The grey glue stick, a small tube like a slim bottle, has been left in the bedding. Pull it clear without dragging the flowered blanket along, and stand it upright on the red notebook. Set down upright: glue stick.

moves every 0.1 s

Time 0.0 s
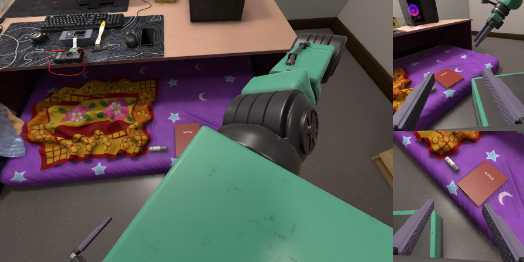C561 R505657307449576540565504576080e558559327 L441644249556515581582502443080e455597158

R500500500500500500484
R493503505500497500500
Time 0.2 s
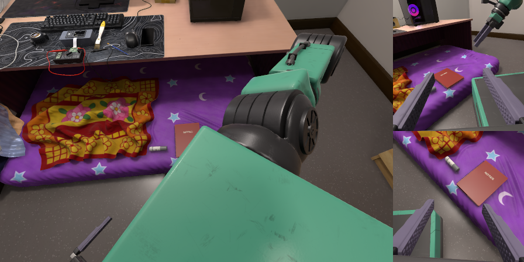C561 R505658308448576540565504576080e557559327 L441644249556515581582502443080e455597158

R481509513500493499500
R471515520500489497500
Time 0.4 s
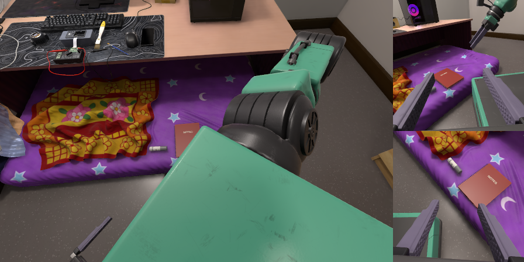C561 R500660311447576536560503580064e557559328 L441644249556515581582502443080e455597158

R464519525500486497500
R461521527500484497500
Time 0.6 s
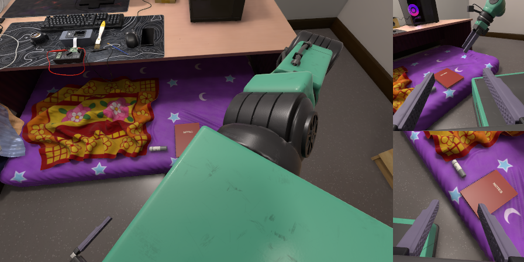C561 R492665317445577531550502586064e556560328 L441644249556515581582502443080e455597158

R461521528499484497500
R461520528499484497500
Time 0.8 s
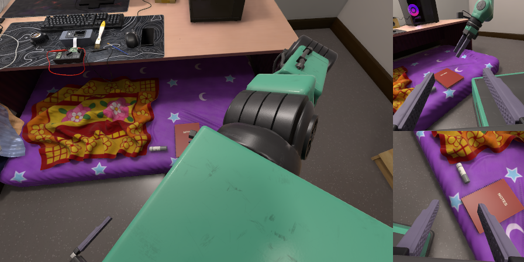C561 R483670323443579524540501592064e555563328 L441644249556515581582502443080e455597158

R461520528500484497500
R462521527500485497500
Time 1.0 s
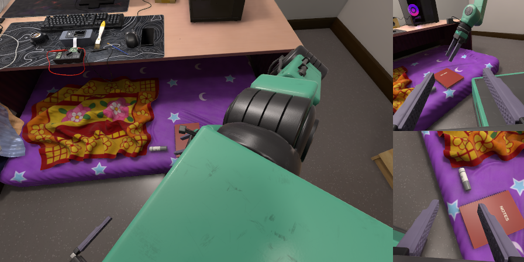C561 R474675330443580517529500596064e554568326 L441644249556515581582502443080e455597158

R463521526499485496500
R462520526499484497500
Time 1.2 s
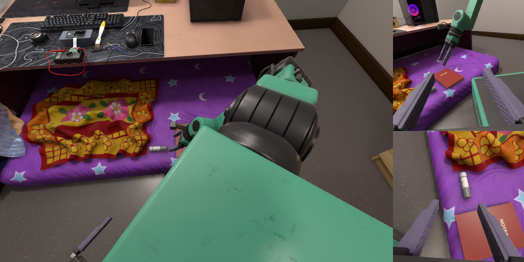C561 R466679335443582510517500598064e550575326 L441644249556515581582502443080e455597158

R462519527500484497500
R467518525500486497500
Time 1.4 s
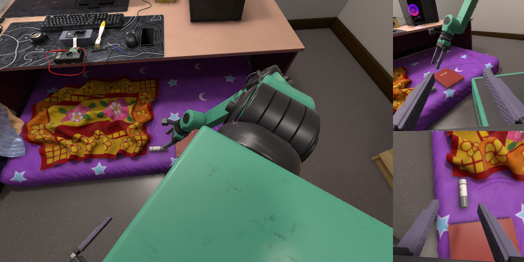C561 R457684341444583503506500600064e542581326 L441644249556515581582502443080e455597158

R472514522501488497500
R483510514501492498500
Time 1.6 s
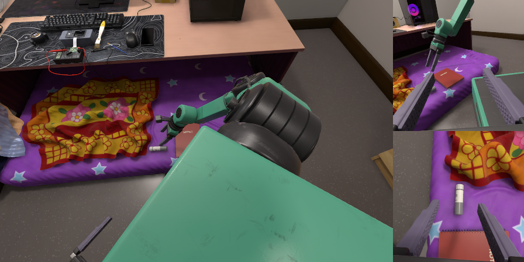C561 R452687345445584498497500600064e534586326 L441644249556515581582502443080e455597158

R493503506
R499500501500500500500
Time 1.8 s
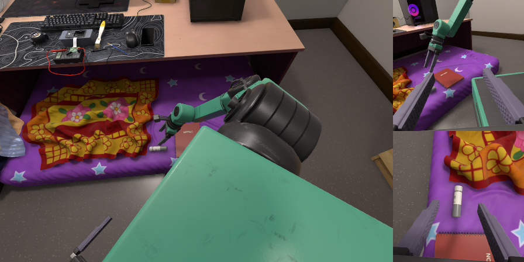C561 R451687346445584498496500600064e532587325 L441644249556515581582502443080e455597158

hold
hold
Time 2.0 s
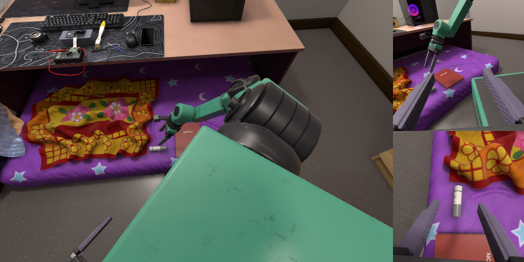C561 R451687346445584498496500600064e531587325 L441644249556515581582502443080e455597158

R501501500 L500501499
R501507500e500508500 L500507499e500508500
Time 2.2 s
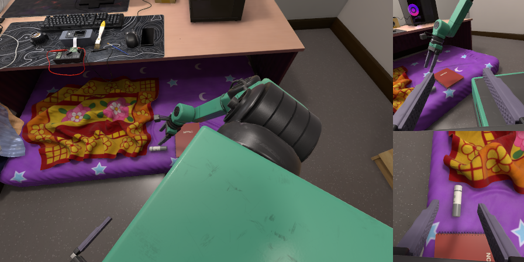C561 R451688346446584498496500600064e531587325 L441645249556515581582502443080e455597158

R500515500e500516501 L501515500e500517500
R500522500e499522500 L500522500e500522500
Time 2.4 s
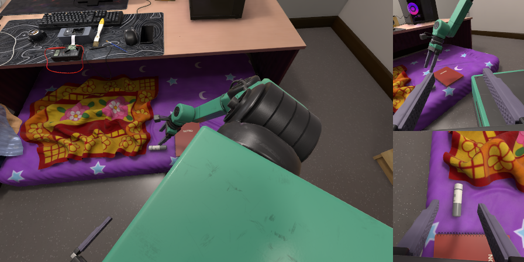C561 R451688346446584498496500600064e531586325 L441645249556515581582502443080e455596158

R500526500e498526497 L500526500e499523503
R500524499e499524497 L500524500e500522502
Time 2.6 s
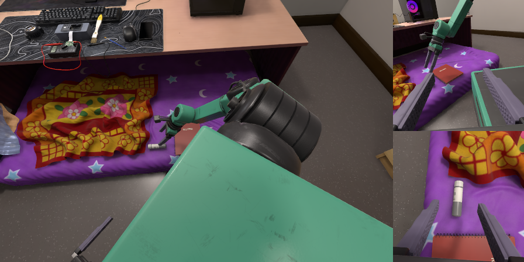C561 R451689346446584498496500600064e531587324 L441646249556515581582502443080e455596158

R500521500e500522499 L500521500e500521501
R501518500e501520501 L501519499e500520499
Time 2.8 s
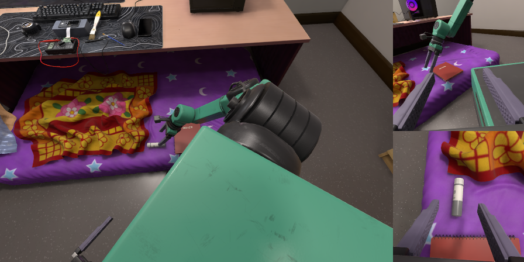C561 R451689346445584498496500600064e531588324 L441646249556515581582502443080e455597159

R501520500e500520500 L501520499e500521500
R500519500e500520501 L500519500e500520500
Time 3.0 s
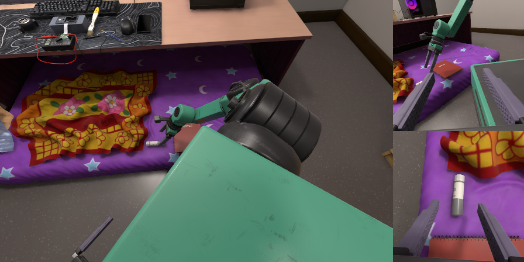C561 R451689346446584498496500600064e531588324 L441646249556515581582502443080e455596159

R500519500e500520501 L500519500e500520500
R500516500e502517502 L500516500e500519498
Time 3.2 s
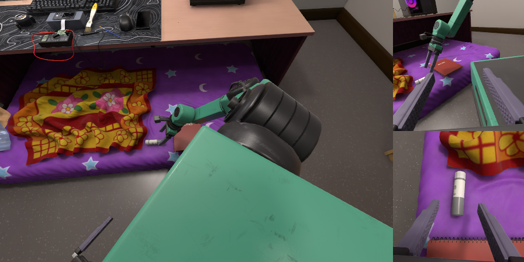C561 R451689346446584498496500600064e531588324 L441646249556515581582502443080e455596159

R500509500e503511504 L500510499e500515497
hold
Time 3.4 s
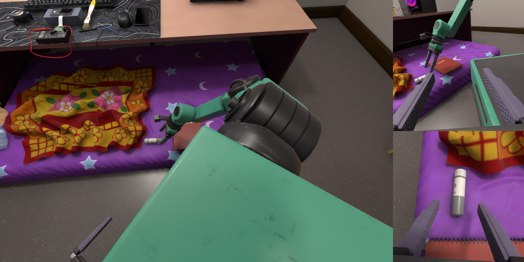C561 R451687346445584498496500600064e532587325 L441644249556515581582502443080e455597158

R500499500
hold
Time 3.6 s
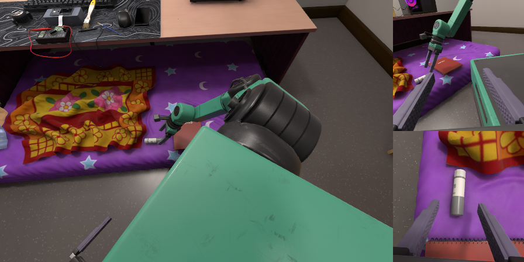C561 R451687346445584498496500600064e532587326 L441644249556515581582502443080e455597158

hold
hold
R495507500
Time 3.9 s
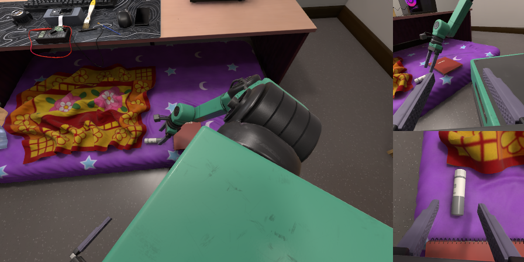C561 R451687346445584498496500600064e532587325 L441644249556515581582502443080e455597158

R490514500
R488517499
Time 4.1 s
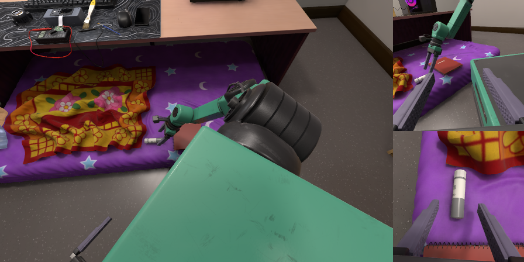C561 R449690346445584498496500600064e528590323 L441644249556515581582502443080e455597158

R489517500
R490515500
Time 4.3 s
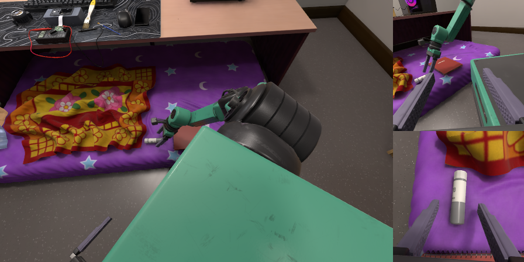C561 R447694346445584497496500600064e524594320 L441644249556515581582502443080e455597158

R492511500
R496506499
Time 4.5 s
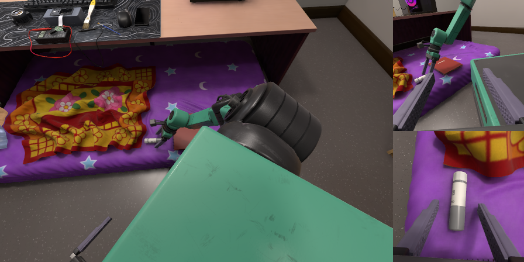C561 R445697346445584498496500600064e520596318 L441644249556515581582502443080e455597158

hold
hold
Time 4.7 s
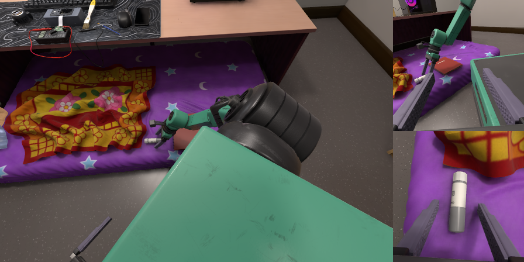C561 R445697346445584498496500600064e520597318 L441644249556515581582502443080e455597158

R499501499500500499460
R499502499500500499460
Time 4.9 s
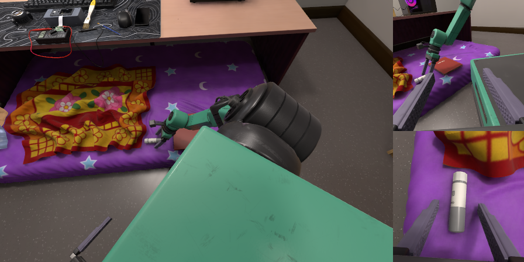C561 R444697346446584498497500600064e519596318 L441644249556515581582502443080e455597158

R499502499499500500460
R499502499499499501460
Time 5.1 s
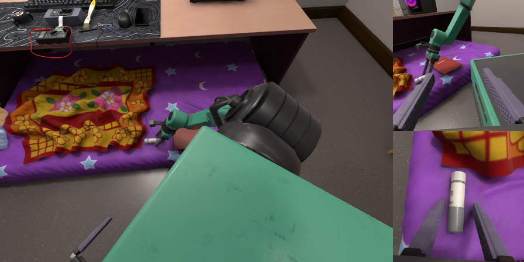C561 R444698347446584499497499600032e519597318 L441644249556515581582502443080e455597158

R499501496499499500469
R499499497
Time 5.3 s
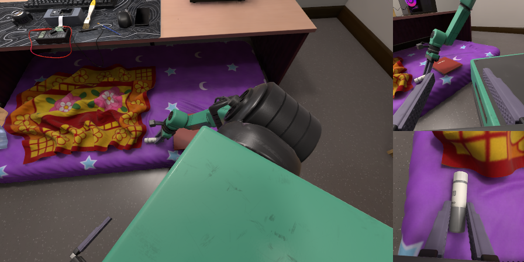C561 R444698346446584498496500600024e519597318 L441644249556515581582502443080e455597158

R500489499
R501477500500499500500
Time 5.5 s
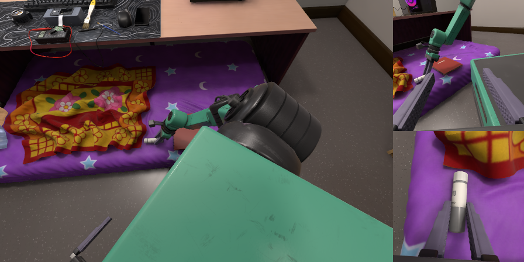C561 R444696346446584498496500600024e520595319 L441644249556515581582502443080e455597158

R502474500503496496500
R505478500506493492500
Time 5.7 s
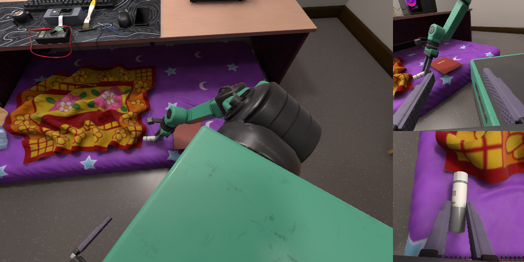C561 R444690346448585499494498600024e523590324 L441644249556515581582502443080e455597158

R507484501508492489500
R508487502509491487500
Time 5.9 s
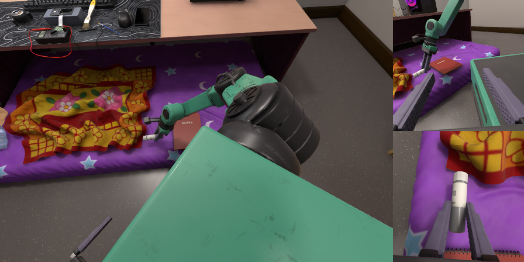C561 R446687346455589501488492599024e522583330 L441644249556515581582502443080e455597158

R510489504509491486500
R511489504509491486500
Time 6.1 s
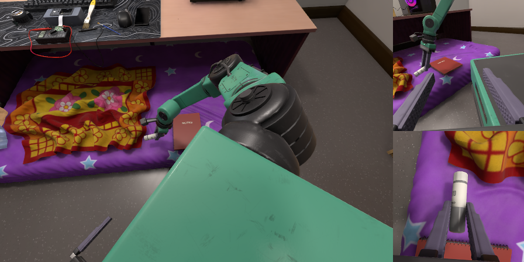C561 R448685347463593505480487597024e519577333 L441644249556515581582502443080e455597158

R512489505510490487500
R512489505510490487500
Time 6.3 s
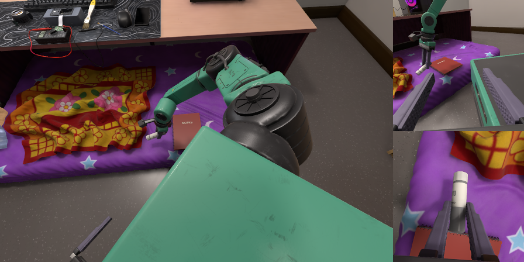C561 R450683348472595509472482594024e516573335 L441644249556515581582502443080e455597158

R512489505510491486500
R513489506511491486500
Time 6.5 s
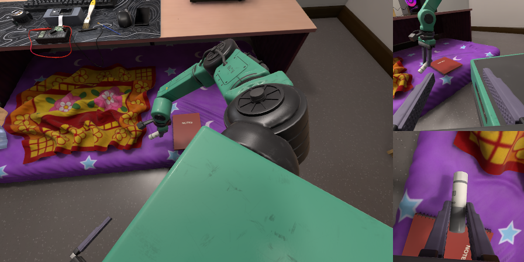C561 R453681349480597515463479591024e515571336 L441644249556515581582502443080e455597158

R514490506511490487500
R515490506510490487500
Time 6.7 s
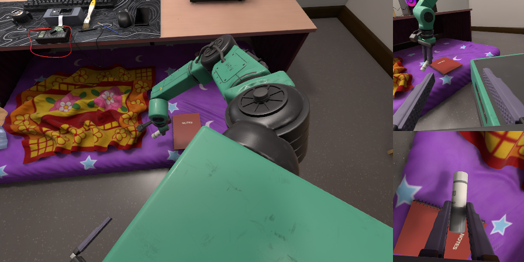C561 R456679350488597522455475586024e513569337 L441644249556515581582502443080e455597158

R516490506510491487500
R516491506510491487500
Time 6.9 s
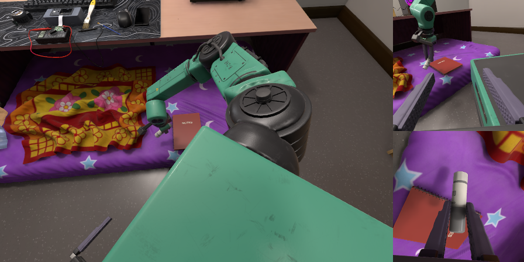C561 R460676351496596528446474580024e512567337 L441644249556515581582502443080e455597158

R517492507510491487500
R518492507510491487500
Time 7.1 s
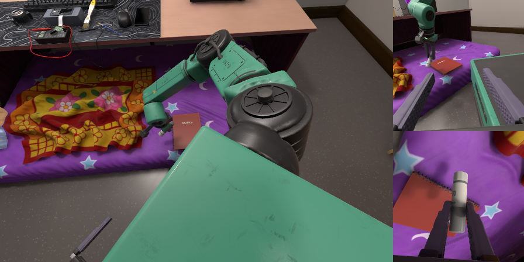C561 R463675353503594535438474574024e511566337 L441644249556515581582502443080e455597158

R518492507510491487500
R518493507510491486500
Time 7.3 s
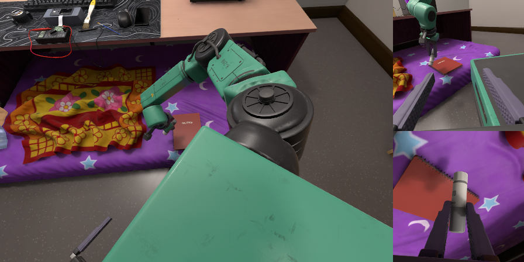C561 R467673355509590543431475568024e510566337 L441644249556515581582502443080e455597158

R518494507510491487500
R518495506510491487500
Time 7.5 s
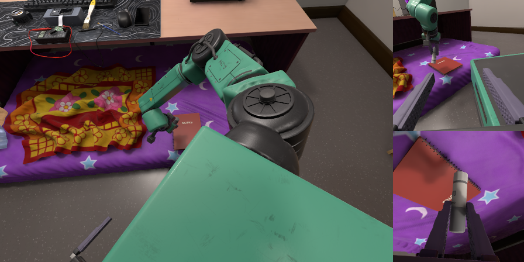C561 R471672356514585550424477561024e508566337 L441644249556515581582502443080e455597158

R517496507510491487500
R517498507510491487500e487503496
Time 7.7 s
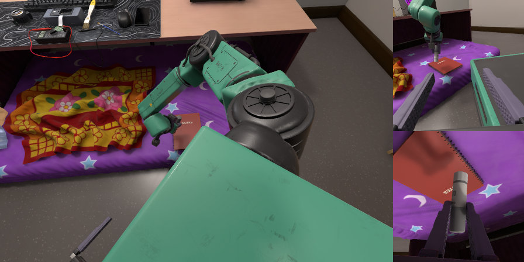C561 R475671358519580557418481554024e506567336 L441644249556515581582502443080e455597158

R517499506510491487500
R515499506510491487500
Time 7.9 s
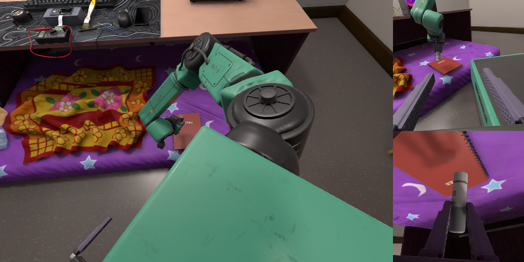C561 R479671359522573565413485546024e503567335 L441644249556515581582502443080e455597158

R513501506509491488500
R511503505509491489500
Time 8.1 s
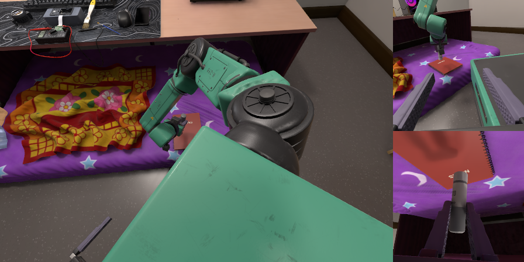C561 R481671361524566571409491539024e501569334 L441644249556515581582502443080e455597158

R508503504508493490500
R506504502507494491500
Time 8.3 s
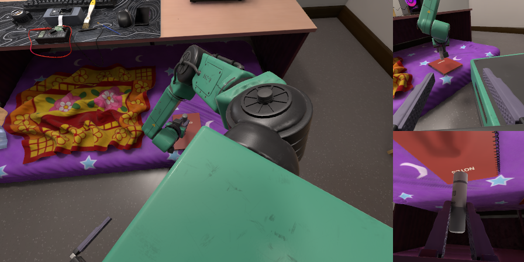C561 R483672362524560576406495534024e498572332 L441644249556515581582502443080e455597158

R505508501505496494500
R504511501502497497500
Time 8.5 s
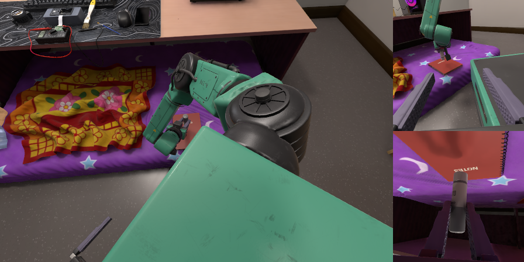C561 R484674362525555580405499530024e496575329 L441644249556515581582502443080e455597158

R502507500
R501502500500500500500
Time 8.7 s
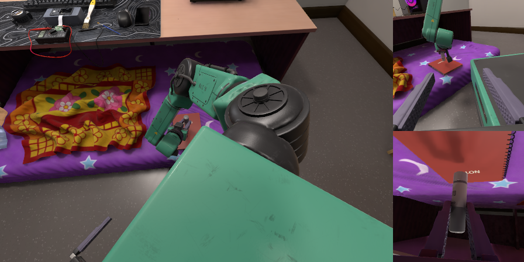C561 R485676362524555580404500529024e496577328 L441644249556515581582502443080e455597157

hold
hold
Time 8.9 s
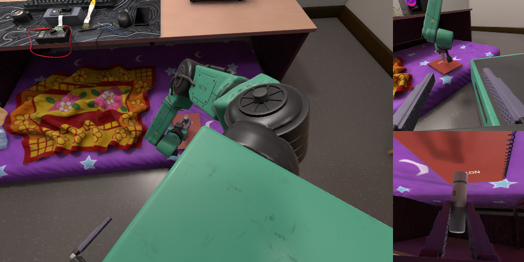C561 R485676362525554580404500529024e496577328 L441644249556515581582502443080e455597158

R500506499
R500512500
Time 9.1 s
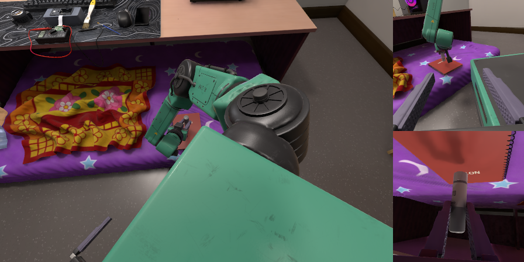C561 R485677362525554580404500529024e496578328 L441644249556515581582502443080e455597158

R500513500
R500511500
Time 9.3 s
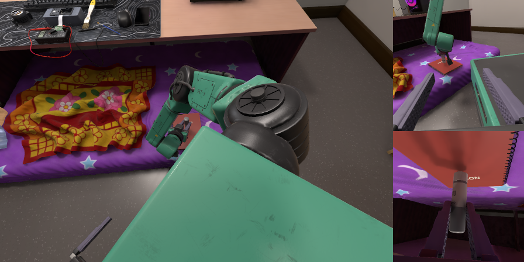C561 R485680362525554580404500529024e495581326 L441644249556515581582502443080e455597158

R500508499
R500504499
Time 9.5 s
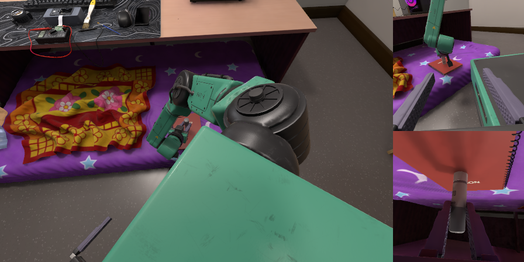C561 R485682362525554580404500530024e495582324 L441644249556515581582502443080e455597158

R500502499
hold
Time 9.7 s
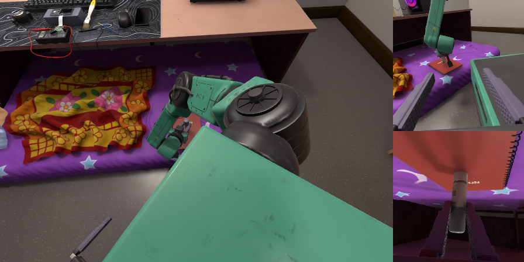C561 R485682363525554581404500529024e495583324 L441644249556515581582502443080e455597158

hold
R500503500499500500540
R500503500499500500540
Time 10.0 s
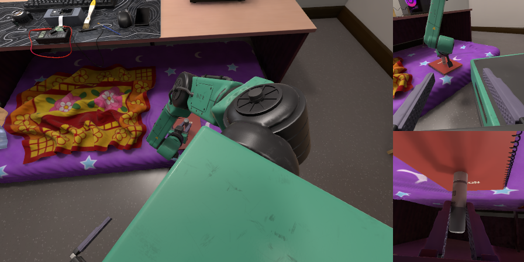C561 R485682363525554581404500530026e494583324 L441644249556514581582502443080e455597158

R500503500499499500540
R500500501500500500539
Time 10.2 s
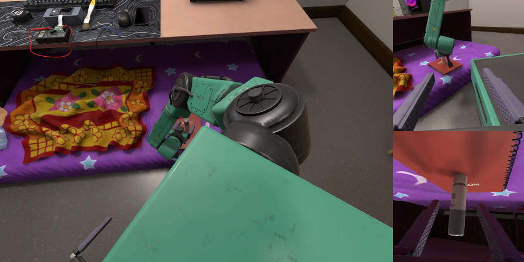C561 R485683362525554580404500529064e495583323 L441644249556515581582502443080e455597158

hold
hold
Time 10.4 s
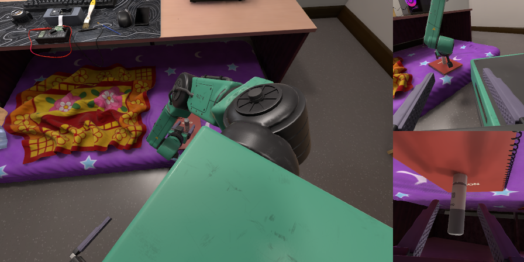C561 R485683362525554580404500530077e494583324 L441644249556515581582502443080e455597158

hold
hold
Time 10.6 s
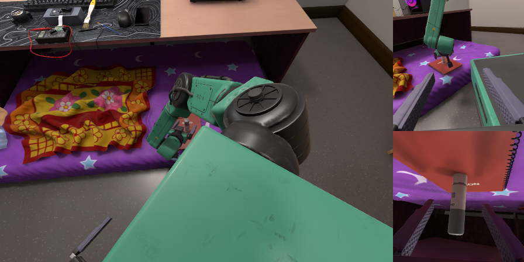C561 R485683362525554580404500529080e494583324 L441644249556515581582502443080e455597158

R499495496
R497488488
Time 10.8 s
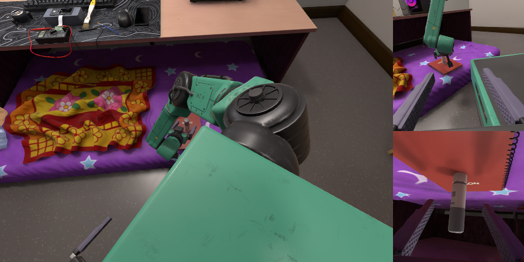C561 R484682361525554580404500529080e494582324 L441644249556515581582502443080e455597158

R495481482
R494475478
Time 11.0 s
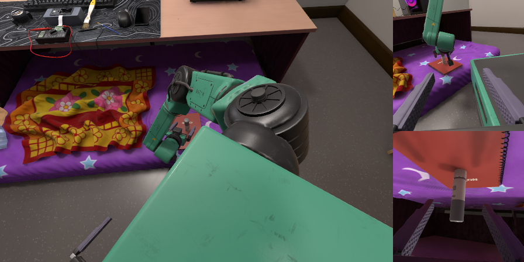C561 R483677357525554580404500529080e494580326 L441644249556515581582502443080e455597158

R494471478500500500500
R495469481
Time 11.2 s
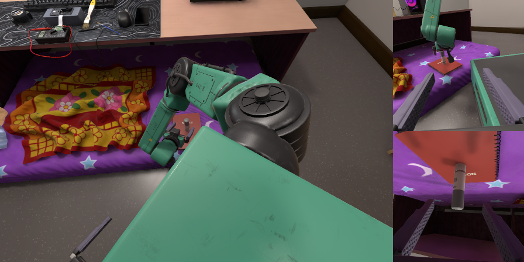C561 R482671352524555580404500529080e494576328 L441644249556515581582502443080e455597158

R496470486
R497474491
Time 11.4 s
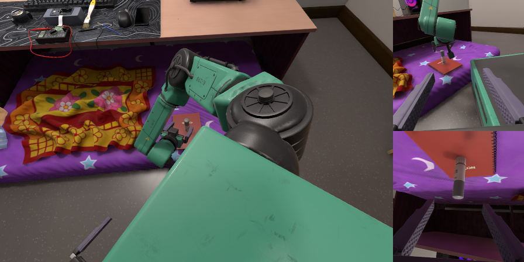C561 R481664349524555580404500529080e494572330 L441644249556515581582502443080e455597158

R498482494
hold
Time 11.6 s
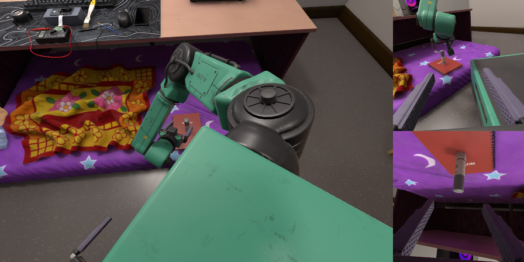C561 R480661348524555580404500529080e494569331 L441644249556515581582502443080e455597158

hold
hold
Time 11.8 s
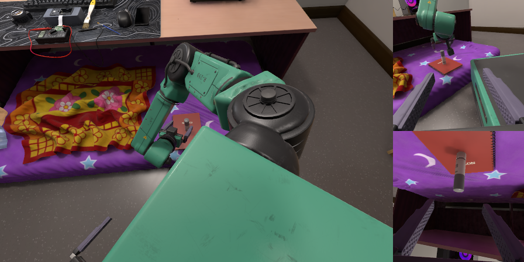C561 R481661348525555580404500529080e494569331 L441644249556515581582502443080e455597158

hold
hold
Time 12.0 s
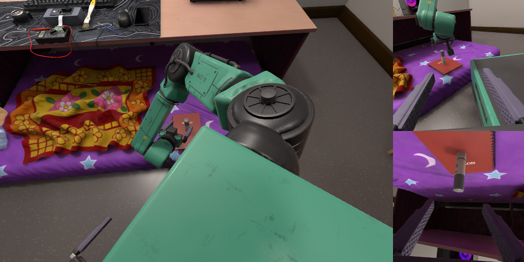C561 R480661348525554580404500529080e494569331 L441644249556515581582502443080e455597158

hold
hold
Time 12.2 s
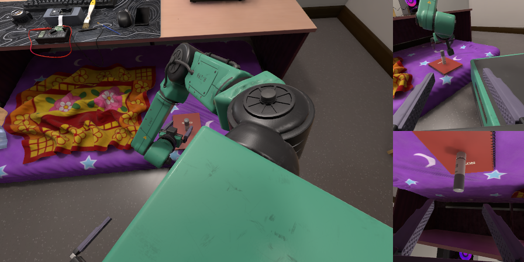C561 R480661348525554580404500529080e494569331 L441644249556515581582502443080e455597158

hold
hold
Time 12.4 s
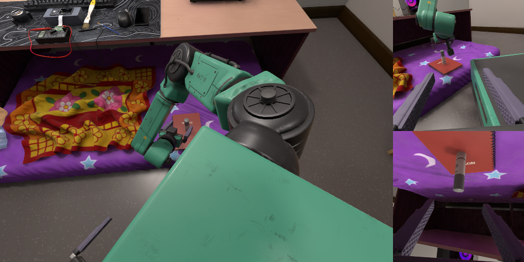C561 R480661348525554580404500529080e494569331 L441644249556515581582502443080e455597158

done
